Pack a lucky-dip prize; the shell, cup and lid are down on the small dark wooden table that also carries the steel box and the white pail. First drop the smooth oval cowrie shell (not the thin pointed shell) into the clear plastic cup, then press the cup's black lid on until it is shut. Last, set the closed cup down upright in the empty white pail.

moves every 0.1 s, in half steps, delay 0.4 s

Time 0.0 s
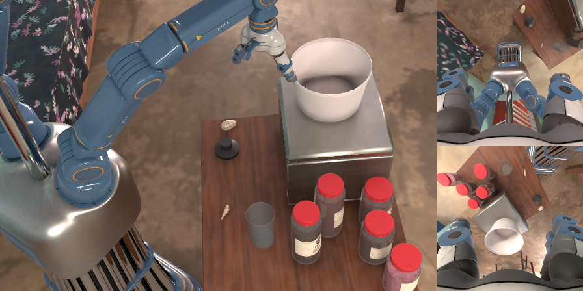C550 R507746514500600500419500559115t500428616i515570617m485570617e441711477 L415720573500600500581500441115t500572616i515429617m485429617e350703553

hold
R496510505t500505500i500494500m500494500
R492526517500504500500t500511500i500488500m500488500
R488546531500506500500t500511500
R482566545500508500500t500510499i500490499m500490499
R477580551500510500500t500510499i500490499m500490499
R476586555500510500500t500511500i500489500m500489500
R475588557500510500500t500511500i500488500m500488500 L498498499
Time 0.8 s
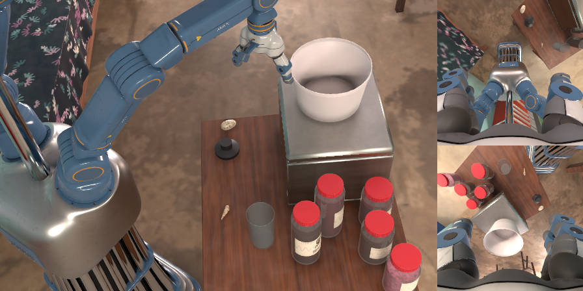C550 R506750516500600500421500561105t500435617i515563618m485563618e441711477 L415720573500600500581500441115t500572616i515429617m485429617e350703553

R475588557501510498500t500512500i500488500m500488500
R475588557503510500500t500511500i500488500m500488500
R475586557502510501500t500512500i500488500m500488500
R475588557500508500500t500502500i500498500m500498500
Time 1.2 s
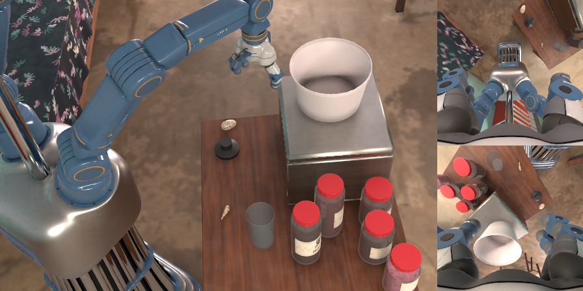C550 R501768528500600499425500566082t500446616i515551617m485551617e441711478 L415720573500600500581500441115t500572616i515429617m485429617e350703553

R476588558500510500500t500508499i500494499m500494499
R475586557500510500500t500504500i500496500m500496500
R475586557501510498500t500506499i500495499m500495499
R476588555501510498500t500511497i500491498m500491498
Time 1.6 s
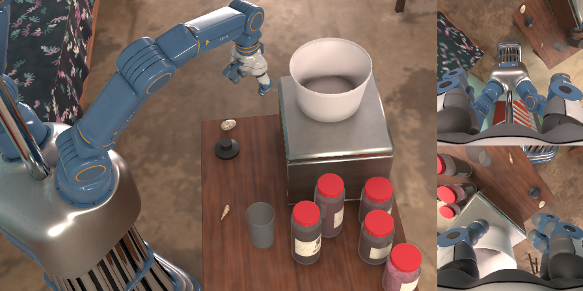C550 R496787540500600500430500572058t500459616i515539618m485539618e445714483 L415720573500600500581500441115t500572616i515429617m485429617e350703553

R476588555500510500500t500502500i500499500m500499500
R475588557500510500500t500499501
R475586557503510500500t500496501
R475586557503510500500
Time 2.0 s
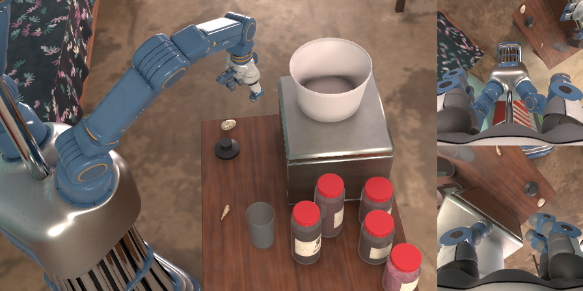C550 R490807553500600500436500577049t500464616i515535617m485535617e451720492 L415720573500600500581500441115t500572616i515429617m485429617e350703553

R476586555500510500500
R475588557500510500500
R476588558501510498500
R478588556501510498500
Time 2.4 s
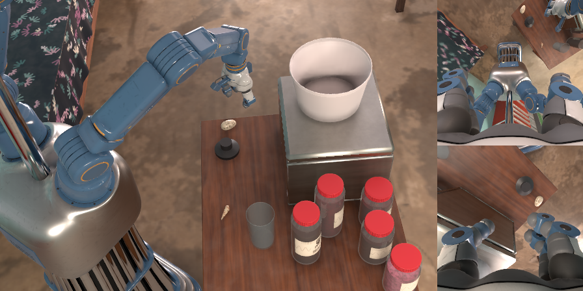C550 R485827565500600500442500582046t500465616i515534617m485534617e456730505 L415720573500600500581500441115t500572616i515429617m485429617e350703553

R476586555501510498500e499574558
R475586557500510500500
R475586557500510500500
R474584554501508498500
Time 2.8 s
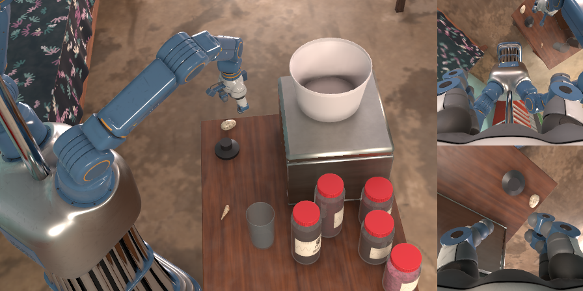C550 R480846578500600500449500586048t500464616i515534617m485534617e458743519 L415720573500600500581500441115t500572616i515429617m485429617e350703553

R478578549501508498500
R483562540503508500500
R489542527
R493522515500502500500
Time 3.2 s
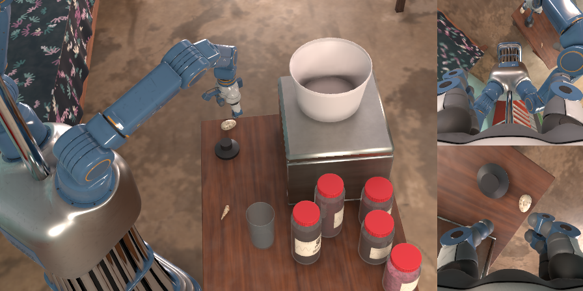C550 R475865591500600499455500589048t500464616i515534617m485534617e456760532 L415720573500600500581500441115t500572616i515429617m485429617e350704553

R495508506
hold
hold
hold
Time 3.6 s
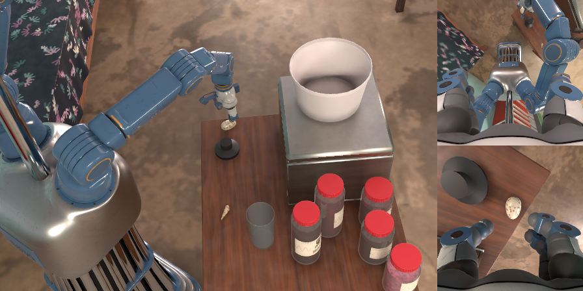C550 R472878598500600500459500591048t500464616i515534617m485534617e452775540 L415720573500600500581500441115t500572616i515429617m485429617e350704553

hold
R500514500
R499530502
R499546502
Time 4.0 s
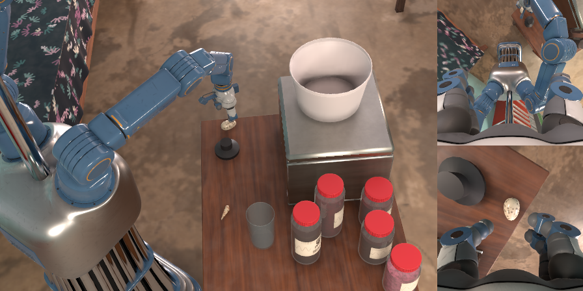C550 R471878599500600500459500591048t500464616i515534617m485534617e451776541 L415720573500600500581500441115t500572616i515429617m485429617e350704553

R499552502
R499546502
R499536502
R498526499
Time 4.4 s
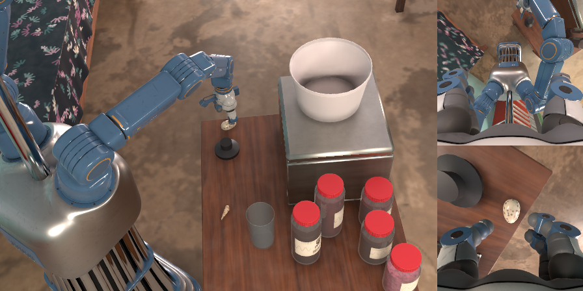C550 R471883599500600500459500591048t500464616i515534617m485534617e451779542 L415720573500600500581500441115t500572616i515429617m485429617e350704553

R498520499
R500510500
hold
hold
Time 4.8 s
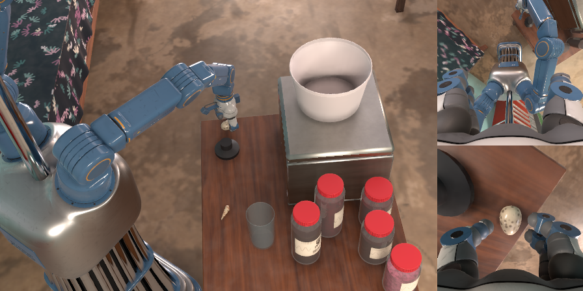C550 R471892599500600500459500591048t500464616i515534617m485534617e449789543 L415720573500600500581500441115t500572616i515429617m485429617e350704553

hold
hold
Rt500505500i500495500m500495500
Rt500511500i500489500m500489500
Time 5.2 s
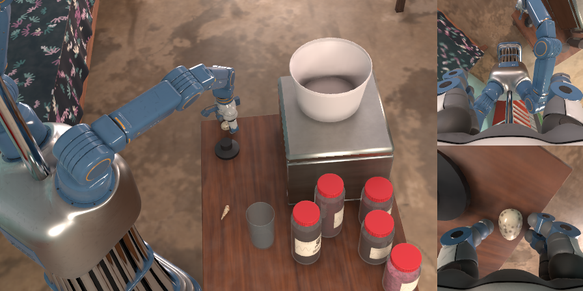C550 R471894599500600500459500591048t500464616i515534617m485534617e448792543 L415720573500600500581500441115t500572616i515429617m485429617e350704553

Rt500511500i500488500m500488500
Rt500512500i500488500m500488500
Rt500512500i500488500m500488500
Rt500502499i500498499m500498499
Rt500504497i500496497m500497497
Rt500508494i499493495m500495495
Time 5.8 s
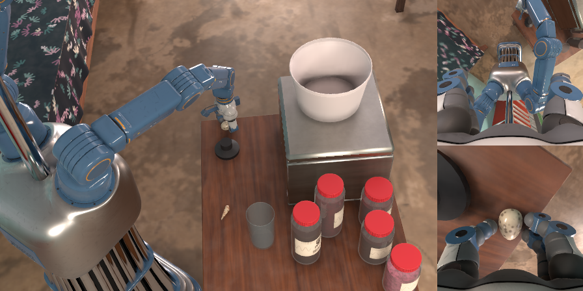C550 R471894599500600500459500591034t500471616i515528618m485528618e448792543 L415720573500600500581500441115t500572616i515429617m485429617e350704553

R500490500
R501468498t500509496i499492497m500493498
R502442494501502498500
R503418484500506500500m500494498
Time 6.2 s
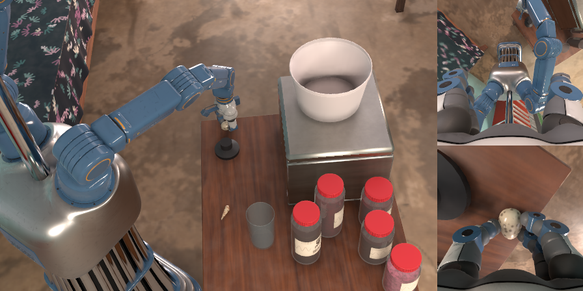C550 R471894599500600500459500591024t500476616i516523618m485522618e448792543 L415720573500600500581500441115t500572616i515429617m485429617e350704553

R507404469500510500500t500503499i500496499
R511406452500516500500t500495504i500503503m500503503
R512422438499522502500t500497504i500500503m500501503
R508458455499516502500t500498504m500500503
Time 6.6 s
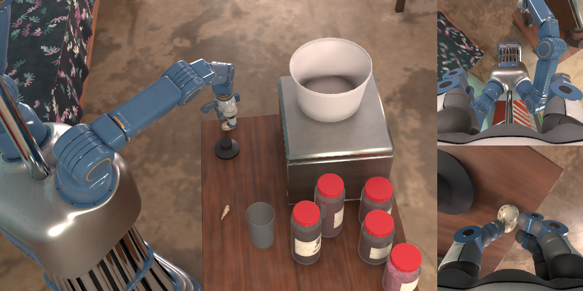C550 R471888599500600500460500592013t500482613i515518615m484518615e450785542 L415720573500600500581500441115t500572616i515429617m485429617e350704553

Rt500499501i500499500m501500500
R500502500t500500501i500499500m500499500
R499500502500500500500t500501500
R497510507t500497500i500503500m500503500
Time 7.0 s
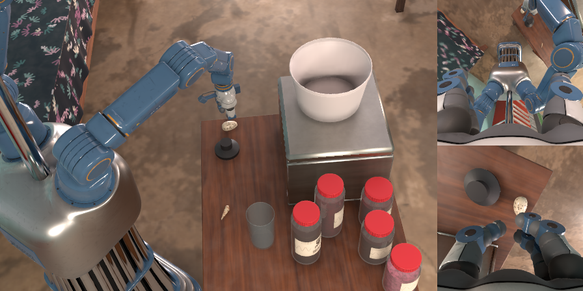C550 R473868589500600500471500596013t500482614i515517617m484517616e455762535 L415720573500600500581500441115t500572616i515429617m485429617e350704553

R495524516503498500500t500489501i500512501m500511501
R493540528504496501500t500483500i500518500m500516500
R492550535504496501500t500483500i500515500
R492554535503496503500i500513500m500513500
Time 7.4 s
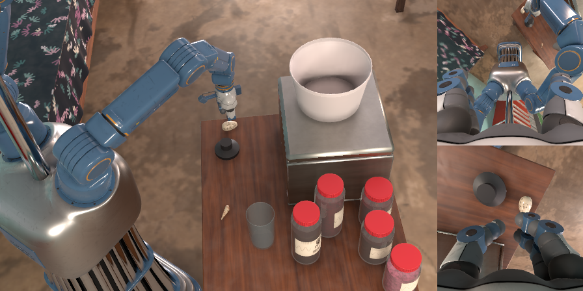C550 R474867588500600500473500596012t500481616i515516617m485517617e455760534 L415720573500600500581500441115t500572616i515429617m485429617e350704553

R492554529504496501500m500509500
R495556519
R497554510i500503500
R499546504
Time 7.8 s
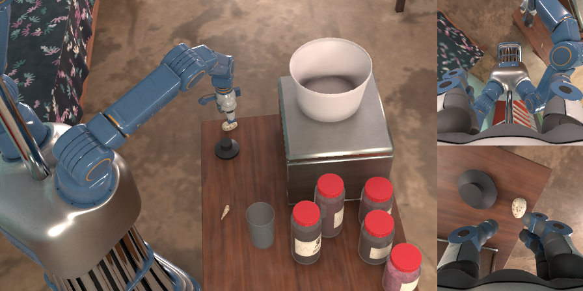C550 R472875593499600502471497596036t500469616i515528618m485528617e454769537 L415720573500600500581500441115t500572616i515429617m485429617e350704553

R500536500
R501526498
R500520500
R498514499
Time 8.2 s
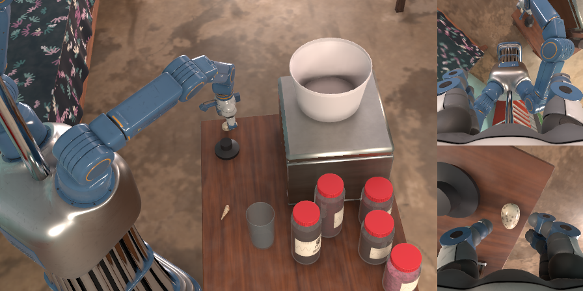C550 R471887598499600504470496595051t500463616i515536618m485536617e452782541 L415720573500600500581500441115t500572616i515429617m485429617e350704553

hold
hold
Rt500499500
hold
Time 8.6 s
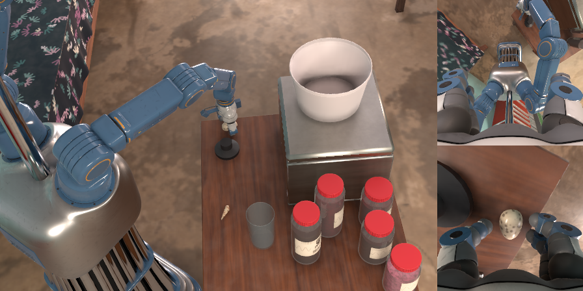C550 R471894598499600504470496595051t500462616i515536618m485536617e451789541 L415720573500600500581500441115t500572616i515429617m485429617e350704553

hold
Rt500504501i500495500m500496500
Rt500510501i500489500m500490500
Rt500511501i500487500m500488500
Rt500512500i500487500m500488500
Rt500514500i500487500m500487500
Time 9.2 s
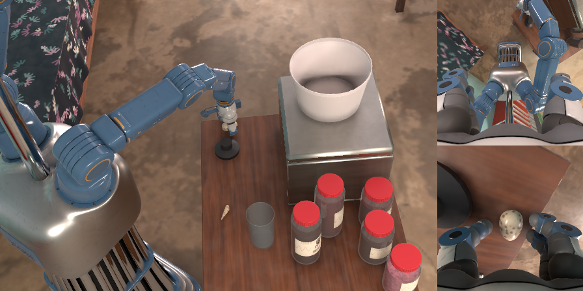C550 R471894598499600504470496595052t500462615i515536618m485537617e450789542 L415720573500600500581500441115t500572616i515429617m485429617e350704553

Rt500510499i500495499m500492500
Rt500505498i500496498m500496498
Rt500504497i500496497
Rt500507497i500493498m500495498
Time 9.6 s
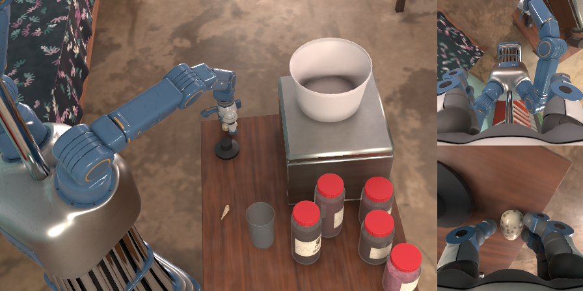C550 R472894597499600503470497595034t500470617i515526618m485527618e450789541 L415720573500600500581500441115t500572616i515429617m485429617e350704553

Rt500507498
Ri500494499
hold
hold
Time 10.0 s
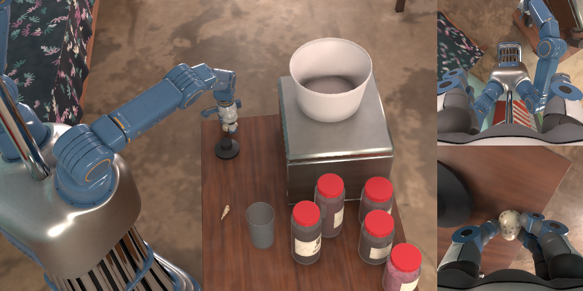C550 R472894598499600504470496595024t500475616i515522618m485522618e450789541 L415720573500600500581500441115t500572616i515429617m485429617e350704553

R497502500
R497498500
R497490500
R500480500
R500466500
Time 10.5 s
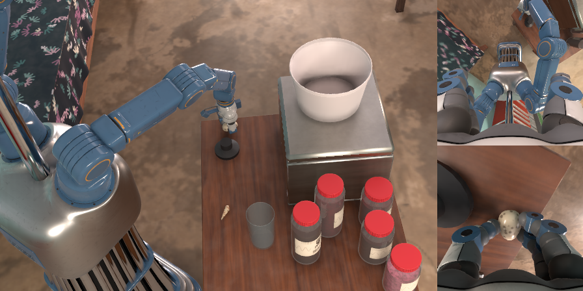C550 R472894598499600504470496595023t500475616i515520618m485521618e450789541 L415720573500600500581500441115t500572616i515429617m485429617e350704553

R500454497
R503432487500504500500
R506414474499508502500
R511410455499514502500i499494497m501495498
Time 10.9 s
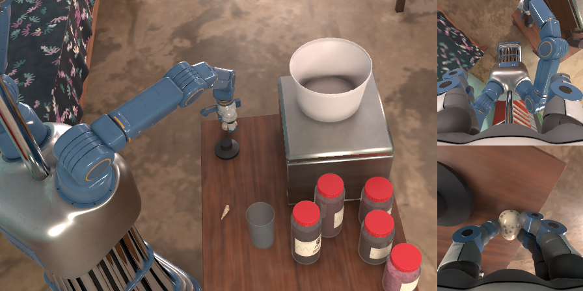C550 R471892598499600504470496595023t500476617i516521619m485522618e451786541 L415720573500600500581500441115t500572616i515429617m485429617e350704553

R513418436499520502500
R519436420499526502500
R522452410499528502500
R524468401499530502500
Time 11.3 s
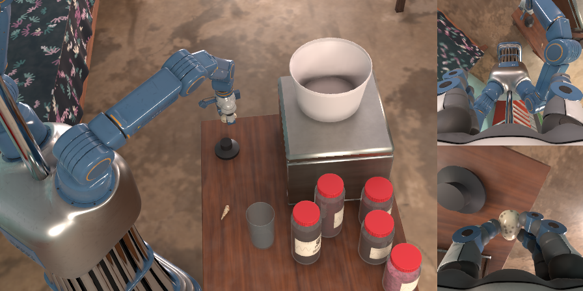C550 R472878595499600504472496596023t500476617i516521619m485522618e454772538 L415720573500600500581500441115t500572616i515429617m485429617e350704553

R522480397499532502500
R523486395496534502500
R525486396496534502500
R525486396497534500500
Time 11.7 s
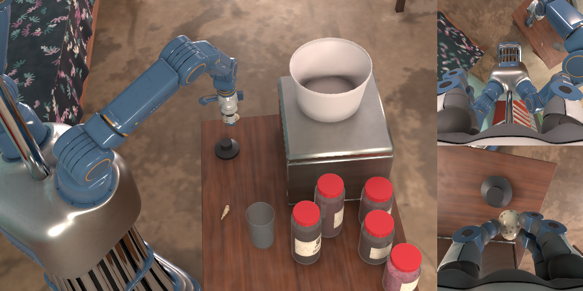C550 R476862576499600504493496600023t500476617i516521618m485522618e458749524 L415720573500600500581500441115t500572616i515429617m485429617e350704553

R523488395499532502500
R523488395499532502500i498495498
R525486396497534500500
R523486398497534500500
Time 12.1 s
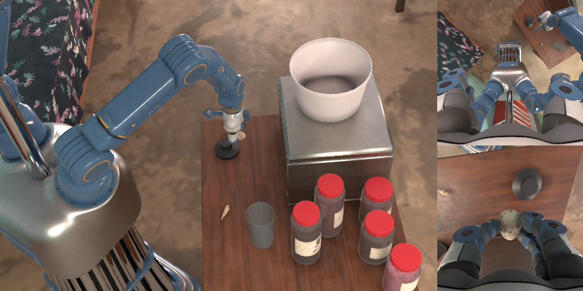C550 R481859553499600503519498598023t500476617i516521618m485522618e460740513 L415720573500600500581500441115t500572616i515429617m485429617e350704553

R523488395497532500500
R523488395498532499500
R525486396498532499500
R525488396499532502500
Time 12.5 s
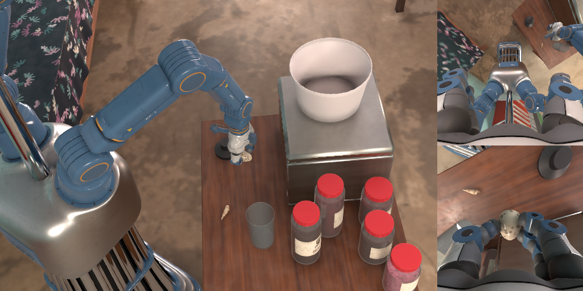C550 R486857533499600502540498592023t500476617i515521618m485522618e461735503 L415720573500600500581500441115t500572616i515429617m485429617e350704553

R525492396499532502500
R522500402498532499500
R521508414498528499500
R514518442498518499500
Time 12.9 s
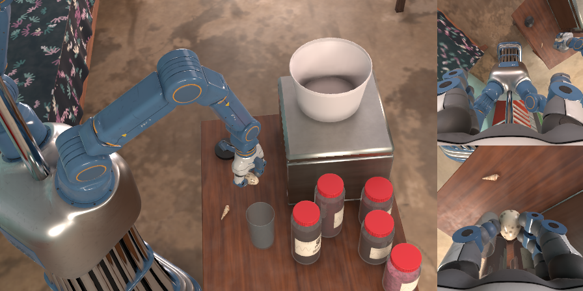C550 R491854510500600501561499579023t500476617i515521618m485522618e461731490 L415720573500600500581500441115t500572616i515429617m485429617e350704553

R505522471500510500500
R502516488
hold
hold
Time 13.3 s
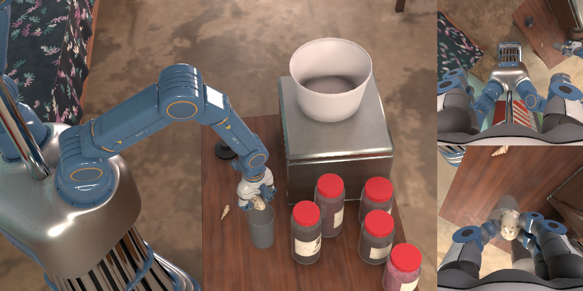C550 R495854489500600500578500563023t500476617i515521618m485522618e461731478 L415720573500600500581500441115t500572616i515429617m485429617e350704553

hold
hold
R500498500t500504498i498496498m501497498
R500496500t500502499i499499499m500499499
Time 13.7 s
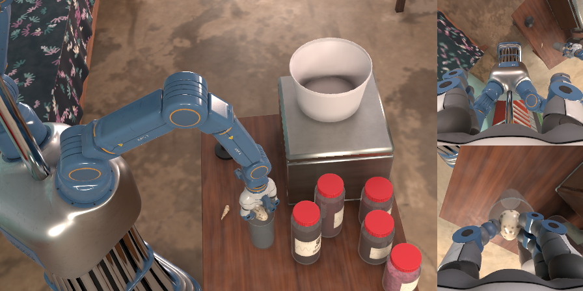C550 R496857485500600500581500559023t500476617i515521618m485522618e463734476 L415720573500600500581500441115t500572616i515429617m485429617e350704553

R500494500t500499500i500501500m500501500
R500494500t500499500i500501500m500501500
R500490500t500498500i500502500m500502500
R497486503500502500500t500497500i500503500m500503500
R493484515500512500500t500495500i500507500m500506500
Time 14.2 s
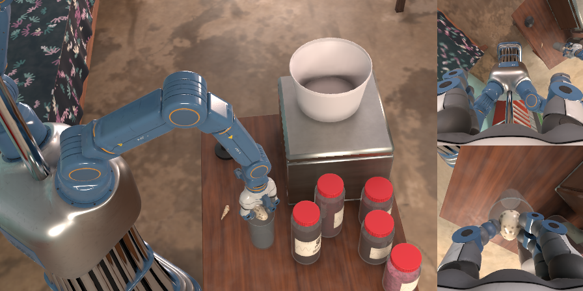C550 R496857485500600500581500559024t500475617i515521618m484522618e463733476 L415720573500600500581500441115t500572616i515429617m485429617e350704553

R489486530500524500500t500490499i500511499m500510499
R483496556500542500500t500486499i500515499m500514499
R477510579500558500500t500483499i500516499m500517500
R471520593500568500500t500481499i500519499m500520500
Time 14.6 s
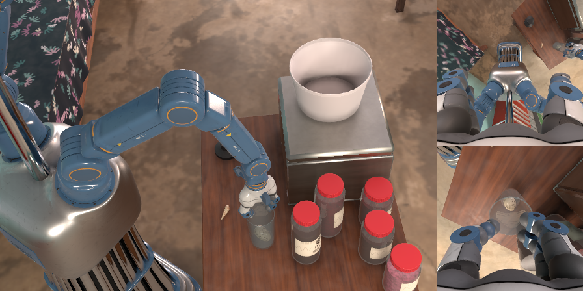C550 R496855486500600500582500558028t500473617i515523618m484524618e462732476 L415720573500600500581500441115t500572616i515429617m485429617e350704553

R470526594499572502500t500481500i500520500m500521500
R470528594500572500500t500482500i500520500m500520500
R472530595501572498500t500487500i500515500
R470530594511572493500
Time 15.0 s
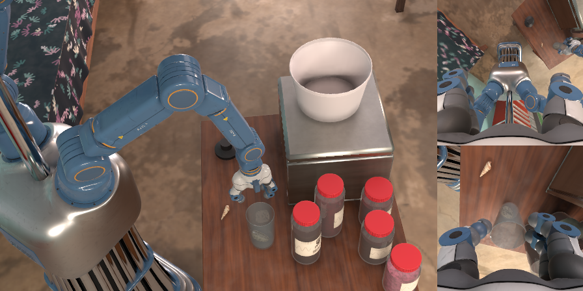C550 R492855500500600500597500526056t500459616i515537618m484537617e461730486 L415720573500600500581500441115t500572616i515429617m485429617e350704553

R470530594520568485500i500505499
R469530593526560480500
R469530593529548477500
R470530591529528474500e504538534
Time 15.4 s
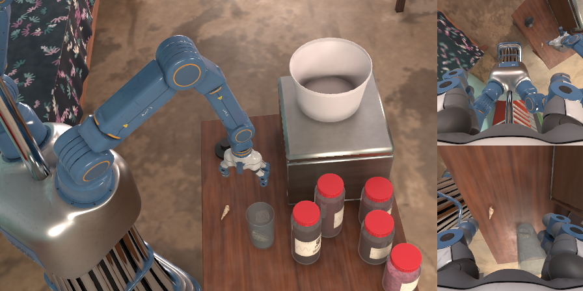C550 R486861521501600501596499472094t500440616i515557618m484558618e459735507 L415720573500600500581500441115t500572616i515429617m485429617e350704553

R470530594527510473500
R469530596525500472500
R469530593525498472500
R472528588524498473500
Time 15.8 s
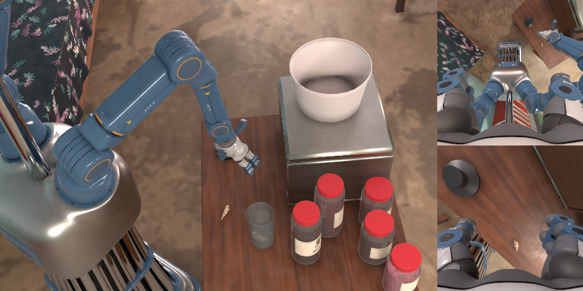C550 R480868541520597516576495435099t500438616i515560617m484560618e457740517 L415720573500600500581500441115t500572616i515429617m485429617e350704553

R476526578522498476500
R481518559515498481500
R487512538510500488500
R493506518506500492500
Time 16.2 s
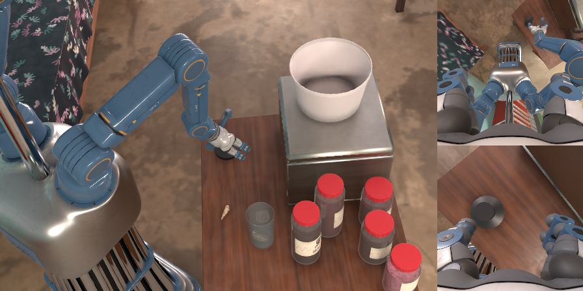C550 R473875561539586532573492432099t500438616i515561617m484560618e457751527 L415720573500600500581500441115t500572616i515429617m485429617e350703553

R498502506
hold
hold
hold
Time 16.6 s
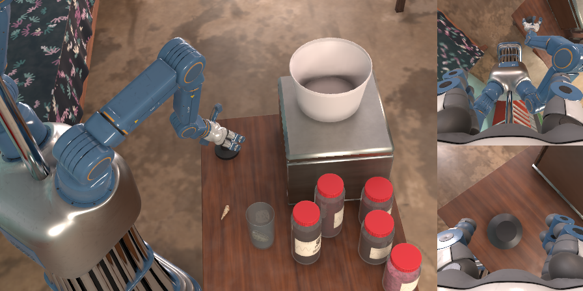C550 R470879573549577540572490431099t500438616i515561617m484560618e454761536 L415720573500600500581500441115t500572616i515429617m485429617e350703553

R500520497
R500542497
R498552499
R498552499
R498542499
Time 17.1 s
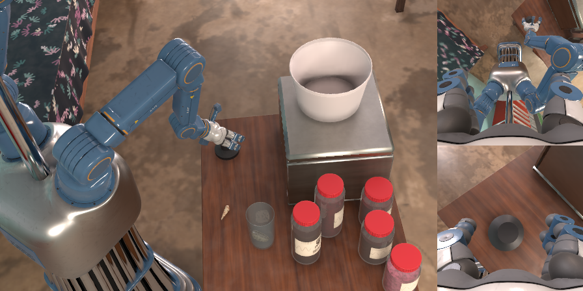C550 R470879573550576541572490432099t500438616i515561617m484560618e453762536 L415720573500600500581500441115t500572616i515429617m485429617e350703553

R498528499
R500514500
hold
R500502500
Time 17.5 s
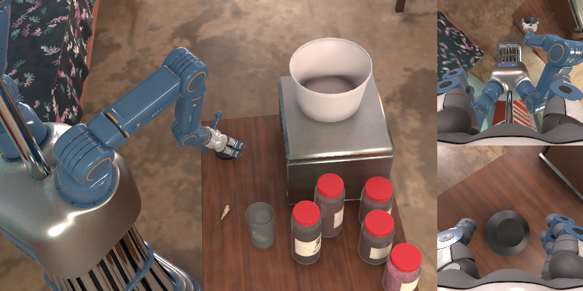C550 R470889573550576541572490432099t500438616i515561617m484560618e454772538 L415720573500600500581500441115t500572616i515429617m485429617e350703553

hold
hold
Rt500505500i500494500m500496500
Rt500511500i500488500m500490500
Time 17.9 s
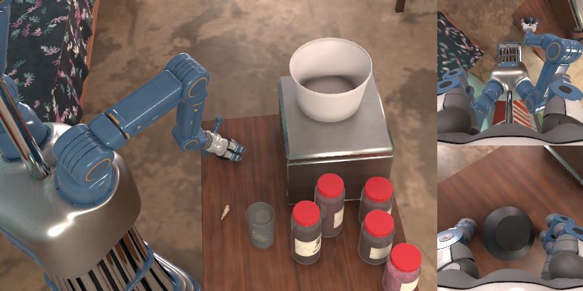C550 R470893573550576541572490432100t500438616i515561617m484560618e455776538 L415720573500600500581500441115t500572616i515429617m485429617e350703553

Rt500512500i500488500m500489500
Rt500512500i500488500m500489500
Rt500512500i500488500m500489500
Rt500511500i500495500m500490500
Rt500499500i500495500m500501500
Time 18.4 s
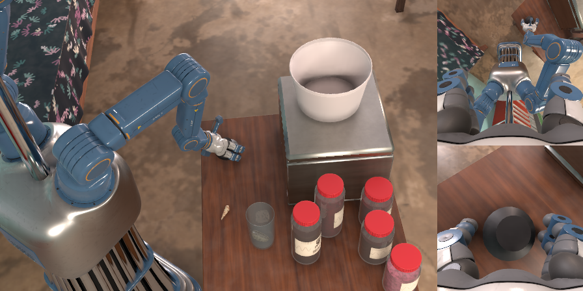C550 R469893573549576542572490432090t500442616i515554617m484555618e455776538 L415720573500600500581500441115t500572616i515429617m485429617e350703553

Rt500503500i500498500m500498500
Rt500510499i500493499m500492499
Rt500517498i500488498m500485498
Rt500519497i500488498m500483498
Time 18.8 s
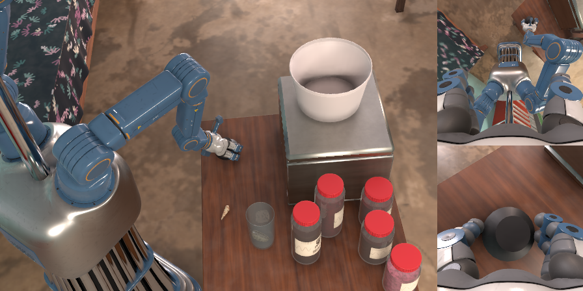C550 R469893573549576542572490432074t500450616i515544617m484549618e455776538 L415720573500600500581500441115t500572616i515429617m485429617e350703553

R500498497t500519497i500489498m501480498
R500494497m501479497
R500488500
R500478500500502500500i499492498
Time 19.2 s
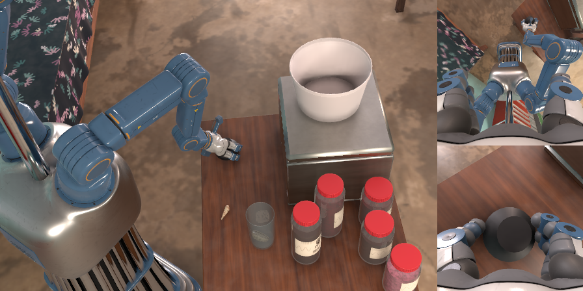C550 R470893573550576541572490432069t500452616i515538617m484550617e455776538 L415720573500600500581500441115t500572616i515429617m485429617e350703553

R500464500500506500500t500517498i499493499m502480498
R500444497500510500500t500516498m502481498e486442504
R501420493500516500500e483420499
R504406483500522500500i499494499e484408487
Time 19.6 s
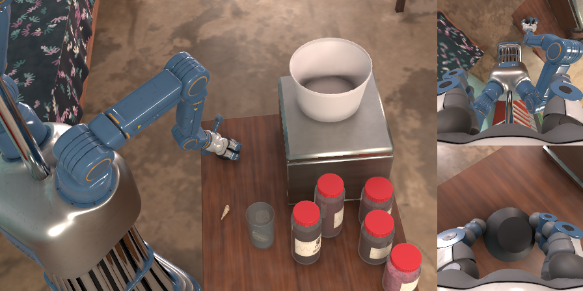C550 R470892573550576541572490432068t500453615i516536616m484550617e455775538 L415720573500600500581500441115t500572616i515429617m485429617e350703553

R509402466500526500500
R513412446500526500500
R517428429500526500500
R521448414500526500500
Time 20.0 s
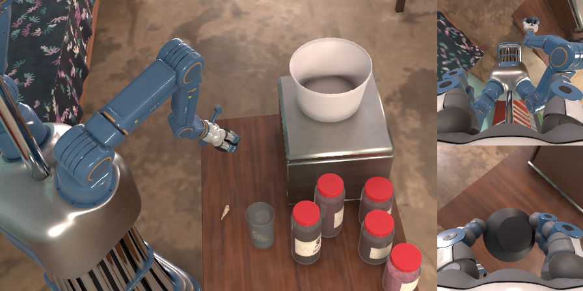C550 R470878571553576536565490425068t500453616i516536617m484550617e452763538 L415720573500600500581500441115t500572616i515429617m485429617e350704553

R524466404500526500500
R526478398498524499500t500515498i498494499m503482498
R526486398498522499500
R525490396500522500500
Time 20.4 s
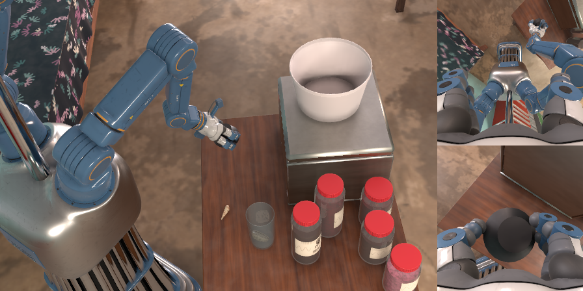C550 R473860559559577525550491414068t500453616i516536617m484550617e451745530 L415720573500600500581500441115t500572616i515429617m485429617e350704553

R526492395500522500500
R525492396500520500500
R525490396500520500500
R525490396500520500500
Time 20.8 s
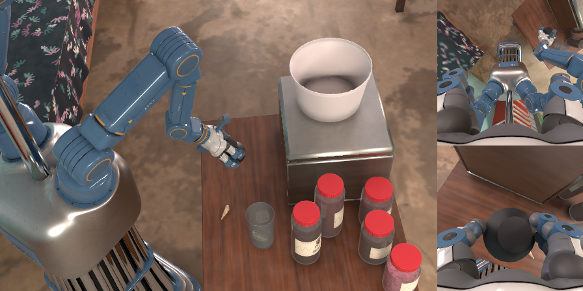C550 R478856537563576514533490406068t500453616i515536617m484550617e455739519 L415720573500600500581500441115t500572616i515429617m485429617e350704553

R525490396500522500500
R525492399500520500500
R523492405497518500500m504482498
R519492423497516500500
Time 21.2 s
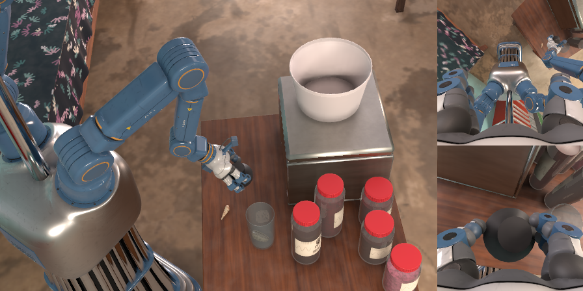C550 R483854514564577505518490402068t500453616i515536617m484550617e460736506 L415720573500600500581500441115t500572616i515429617m485429617e350704553

R512494448500512500500
R507496469500508500500
hold
R501500498
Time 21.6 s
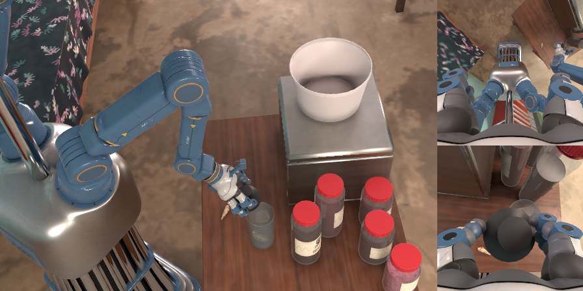C550 R488852493564577494504490401068t500453616i515536617m484550617e462734493 L415720573500600500581500441115t500572616i515429617m485429617e350704553

R500500500
hold
hold
R517504498
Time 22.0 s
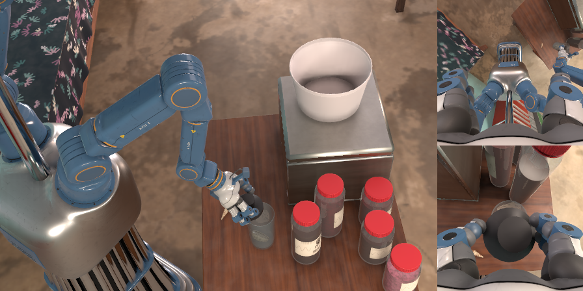C550 R489851487564577491499490401068t500453616i515536617m484550617e462733489 L415720573500600500581500441115t500572616i515429617m485429617e350704553

R535508498
R538518497
R528526497i497494498m505481498
R514524499
R503522500
R500522500
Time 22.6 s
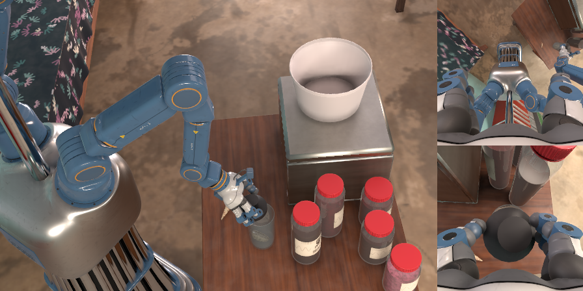C550 R493852487564577491499490401068t500453616i515536617m484550617e462733489 L415720573500600500581500441115t500572616i515429617m485429617e350704553

R500526500
R500534500
R500542497t500516498i498493499m499482499
R501538498
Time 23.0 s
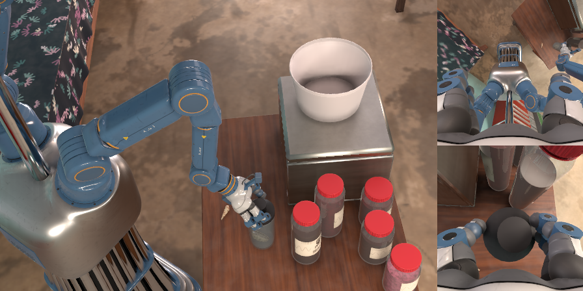C550 R497858486564577491499489401068t500453616i515536616m484550617e466739489 L415720573500600500581500441115t500572616i515429617m485429617e350704553

R501530498
R500512497e502504504
R500494497e493486499
R501478498e485472493
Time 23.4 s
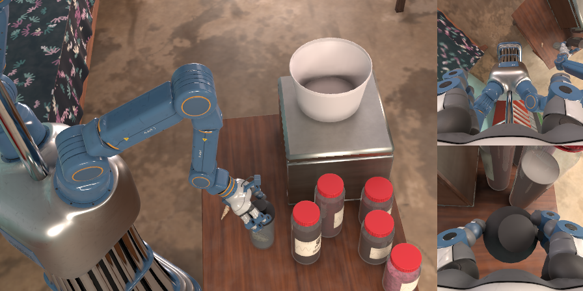C550 R497860486565575491498490401068t500454615i521537615m489552616e468742490 L414720573500600500581500441115t500572616i515429617m485429617e350704553

R497464500502498501500e480462489
R483460502i499491499m502482499
R469466503
R468476502
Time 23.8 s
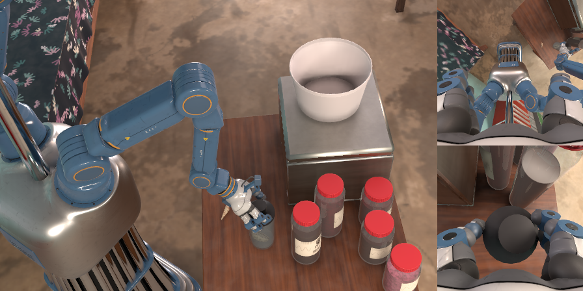C550 R497860486564576491499489401069t500454615i520538616m487552617e467741491 L415720573500600500581500441115t500572616i515429617m485429617e350704553

R472484503
R482492503t500517497i499491498m504482499
R492498501
hold
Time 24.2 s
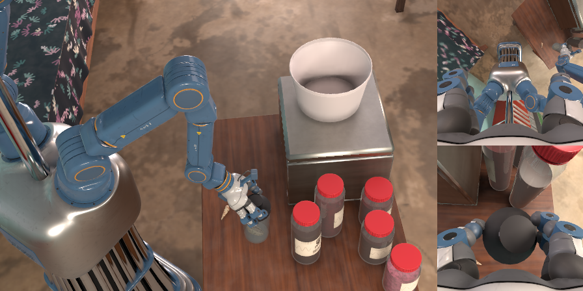C550 R494852487564577492500490401069t500453616i518538617m484551617e463734489 L415720573500600500581500441115t500572616i515429617m485429617e350703553

hold
hold
hold
R504478501498502496500
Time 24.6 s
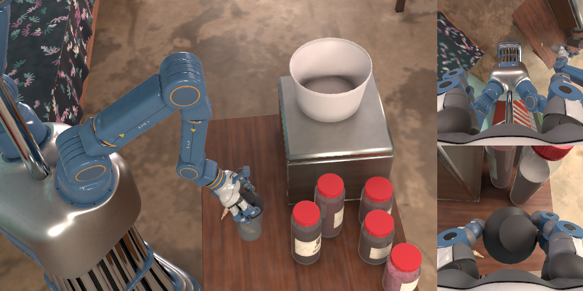C550 R490851487564577492500490401069t500453616i519538617m485551617e462732489 L415720573500600500581500441115t500572616i515429617m485429617e350703553

R510456500495502493500
R516430500495502493500
R520410501i499491498m504482498
R524398502
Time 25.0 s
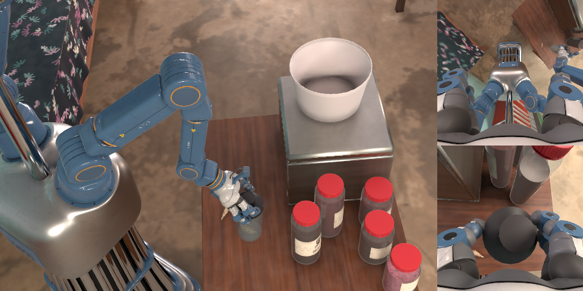C550 R490851487564577492500490401069t500453616i519538617m486552617e462732489 L415720573500600500581500441115t500572616i515429617m485429617e350703553

R526396500
R527394501
R527394501
R526394503
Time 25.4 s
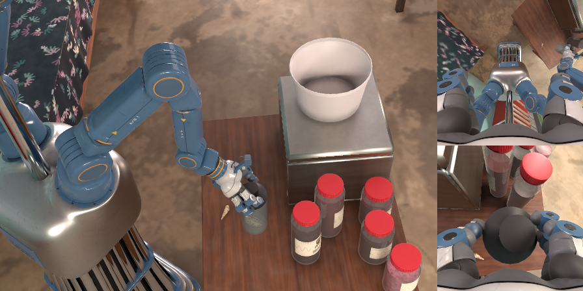C550 R493837488567574489498487401069t500453616i519538617m486552617e451720486 L415720573500600500581500441115t500572616i515429617m485429617e350703553

R526394503
R526396503
R526396503
R530398511499498502500
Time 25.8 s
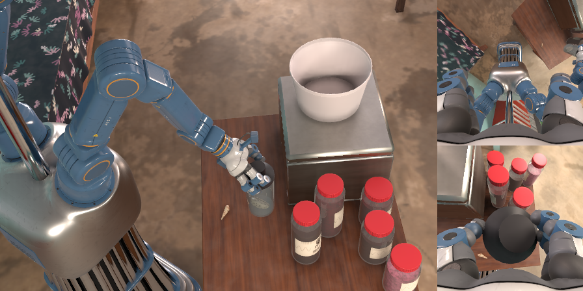C550 R499814488567574489498487401068t500453616i520537617m487552617e432706473 L415720573500600500581500441115t500572616i515429617m485429617e350703553

R534402522499496502500
R538408539500494500500i499491498m504482498
R543416552500492500500
R545432565498492499500
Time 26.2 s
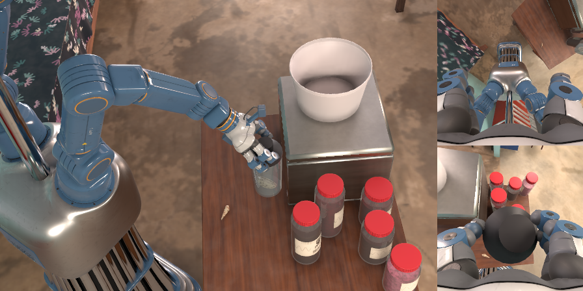C550 R505791489567574489498488401068t500453616i520537617m487552617e418703460 L415720573500600500581500441115t500572616i515429617m485429617e350703553

R546444576498490499500
R549458586500488500500
R548468590500488500500
R548474593500486500500
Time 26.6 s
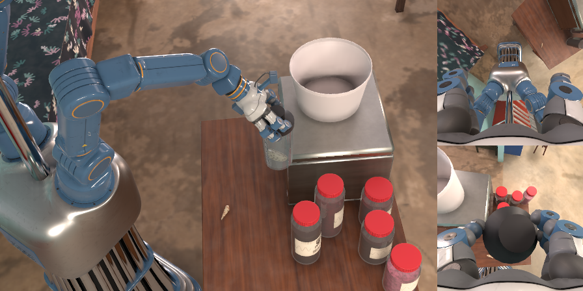C550 R513771496567574492502488401068t500453616i520537616m488552617e417703459 L415720573500600500581500441115t500572616i515429617m485429617e350703553

R548476593500486500500
R547476592501486498500
R547476592501486498500
R548476593500488497500
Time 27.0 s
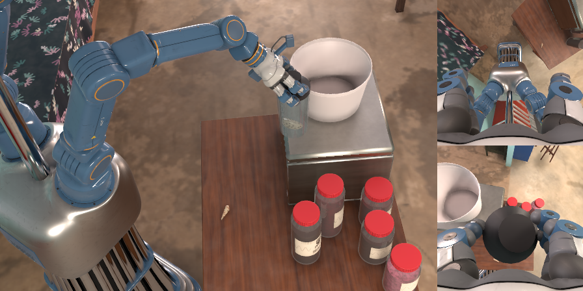C550 R524761514567574497510487401068t500453616i521537616m488552617e426703472 L415720573500600500581500441115t500572616i515429617m485429617e350703553

R548478593500488497500
R547486595501486498500
R548496593500486500500
R545520588501488498500
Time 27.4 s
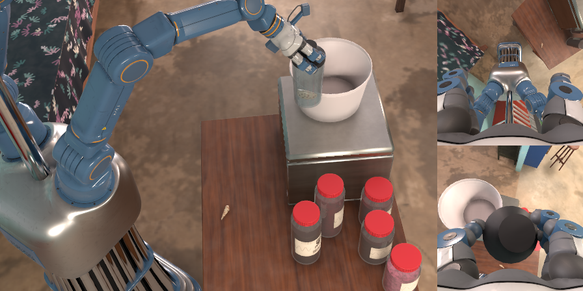C550 R534756535566575504521487403068t500453616i521537616m488552617e436708487 L415720573500600500581500441115t500572616i515429617m485429617e350703553

R538546577501490498500
R527572553501492498500e535558530
R516592528
R507600508
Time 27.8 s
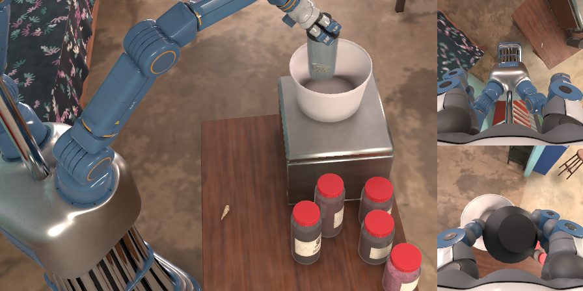C550 R545754555566575510530487406068t500453616i521537616m488552617e447720504 L415720573500600500581500441115t500572616i515429617m485429617e350703553

R500602500
R498592499
R498578499t499517497i499491498m504481498
R498556499
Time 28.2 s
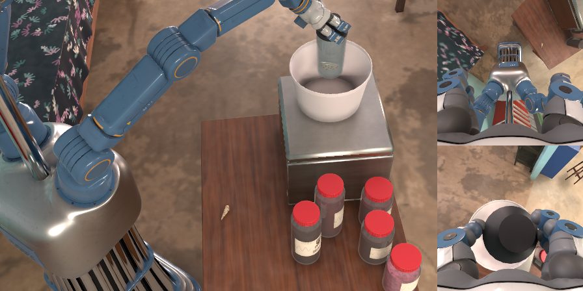C550 R552772568565575515535487407068t500453616i521537616m488552617e456734512 L415720573500600500581500441115t500572616i515429617m485429617e350704553

R498536499
R498522499
R498518499
R498510499
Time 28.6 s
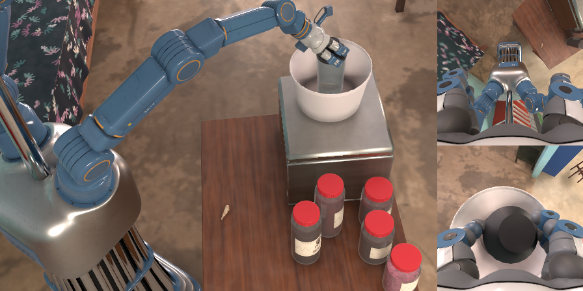C550 R552790568565574515535487407068t500453616i521537616m488552617e457735512 L415720573500600500581500441115t500572616i515429617m485429617e350704553

R498504499
hold
hold
Rt499513499i498494499m502486500
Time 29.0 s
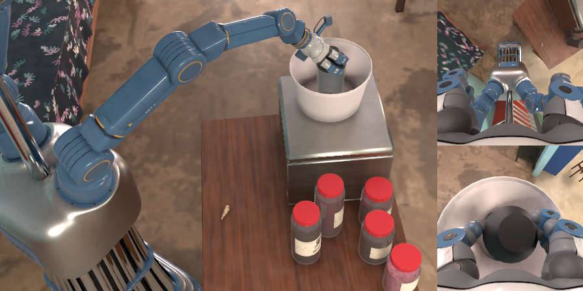C550 R552796568565574515535487407068t500453616i522537616m489552617e458737513 L415720573500600500581500441115t500572616i515429617m485429617e350704553

Rt500504500i499498500m501495500
Rt500499500i500501500m500501500
Rt500499500i500501500
Rt500498500i500502500m500501500
Rt500498500i499502500m500502500
Rt500494500i498508500m499505500
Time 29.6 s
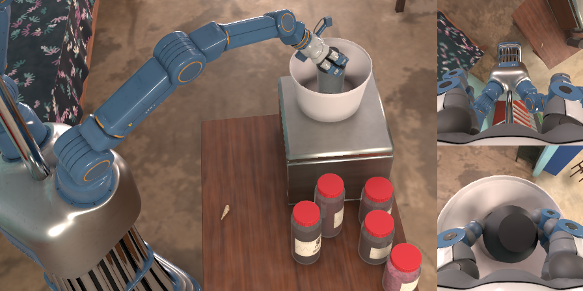C550 R552796568566574515535488407069t500453616i522537616m489552617e458737513 L415720573500600500581500441115t500572616i515429617m485429617e350704553

Rt500488500i495519500m497511500
Ri495523499m496510500
Rt500493500i494516500m497505500
Ri496507500m498500500
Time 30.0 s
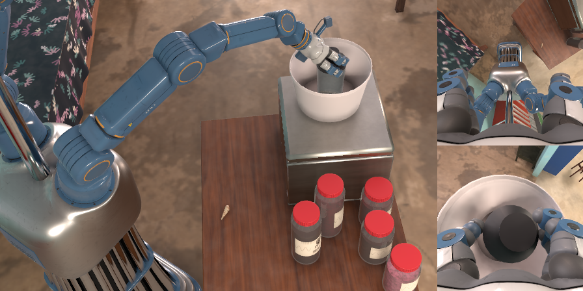C550 R552797568565574515535487407073t500451616i523539616m489554617e458737513 L415720573500600500581500441115t500572616i515429617m485429617e350704553

Ri497501501m499497500
R500496500i499499501m499496500
R497484497m499496500
R493468497
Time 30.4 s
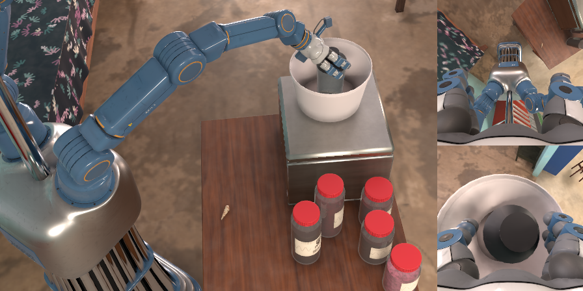C550 R552797568565574515535487407098t500441616i518558617m486564617e458737513 L415720573500600500581500441115t500572616i515429617m485429617e350704553

R485448493
R476436491
R459438484e465444477
R442450476e453432469
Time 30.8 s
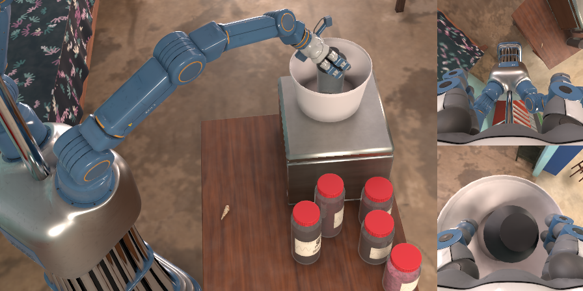C550 R552796568565574515535487407097t500440616i515559617m485560617e457737513 L415720573500600500581500441115t500572616i515429617m485429617e350704553

R435462473
R439474474
R455484482
R472490490
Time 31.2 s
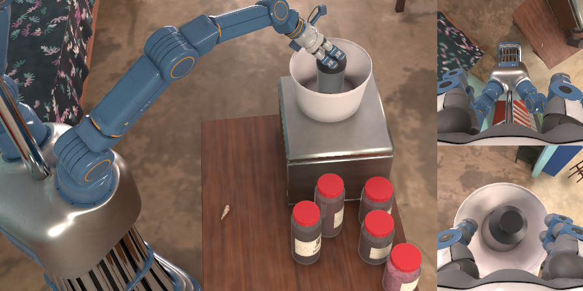C550 R546784566566574515535487407096t500440616i515559617m485559617e453728509 L415720573500600500581500441115t500572616i515429617m485429617e350704553

R487496494
hold
hold
hold
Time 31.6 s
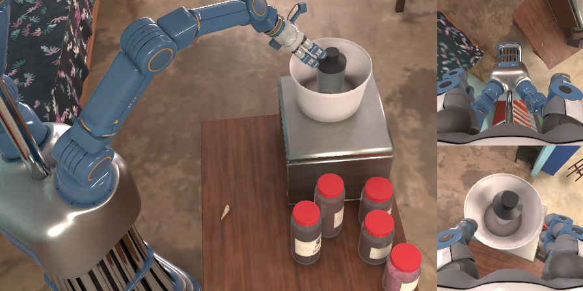C550 R534777561566574515535487407096t500440616i515559618m485559617e444716502 L415720573500600500581500441115t500572616i515429617m485429617e350703553

R500498500
R500496500
R500496500
hold
hold
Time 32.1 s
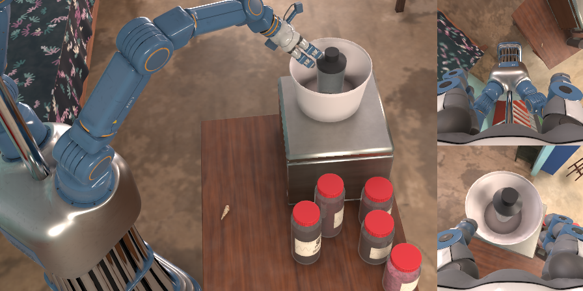C550 R532777560565574515535487407096t500440616i515559618m485559617e443715501 L415720573500600500581500441115t500572616i515429617m485429617e350703553

hold
hold
hold
hold
hold
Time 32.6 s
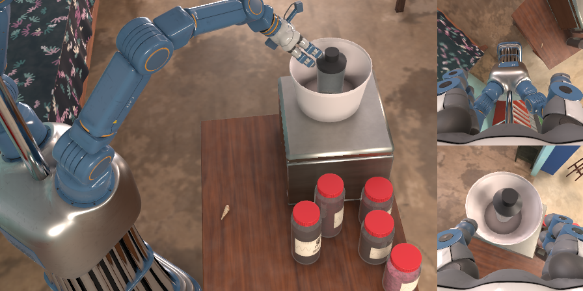C550 R532777560565574515535487407096t500440616i515559618m485559617e443715501 L415720573500600500581500441115t500572616i515429617m485429617e350703553

hold
hold
hold
hold
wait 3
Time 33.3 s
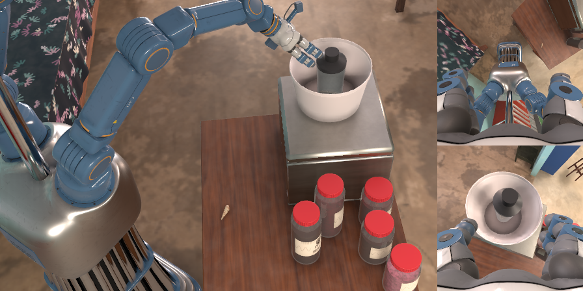C550 R532777560565574515535487407096t500440616i515559618m485559617e443715501 L415720573500600500581500441115t500572616i515429617m485429617e350703553

hold
hold
hold
hold
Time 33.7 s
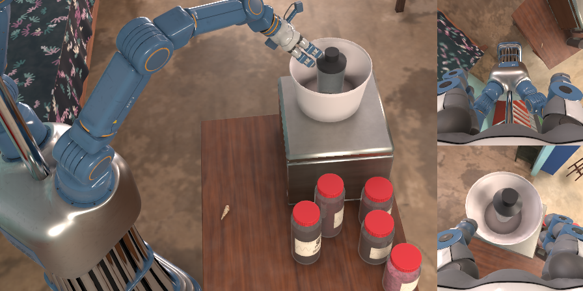C550 R532777560565574515535487407096t500440616i515559618m485559617e443715501 L415720573500600500581500441115t500572616i515429617m485429617e350703553

done
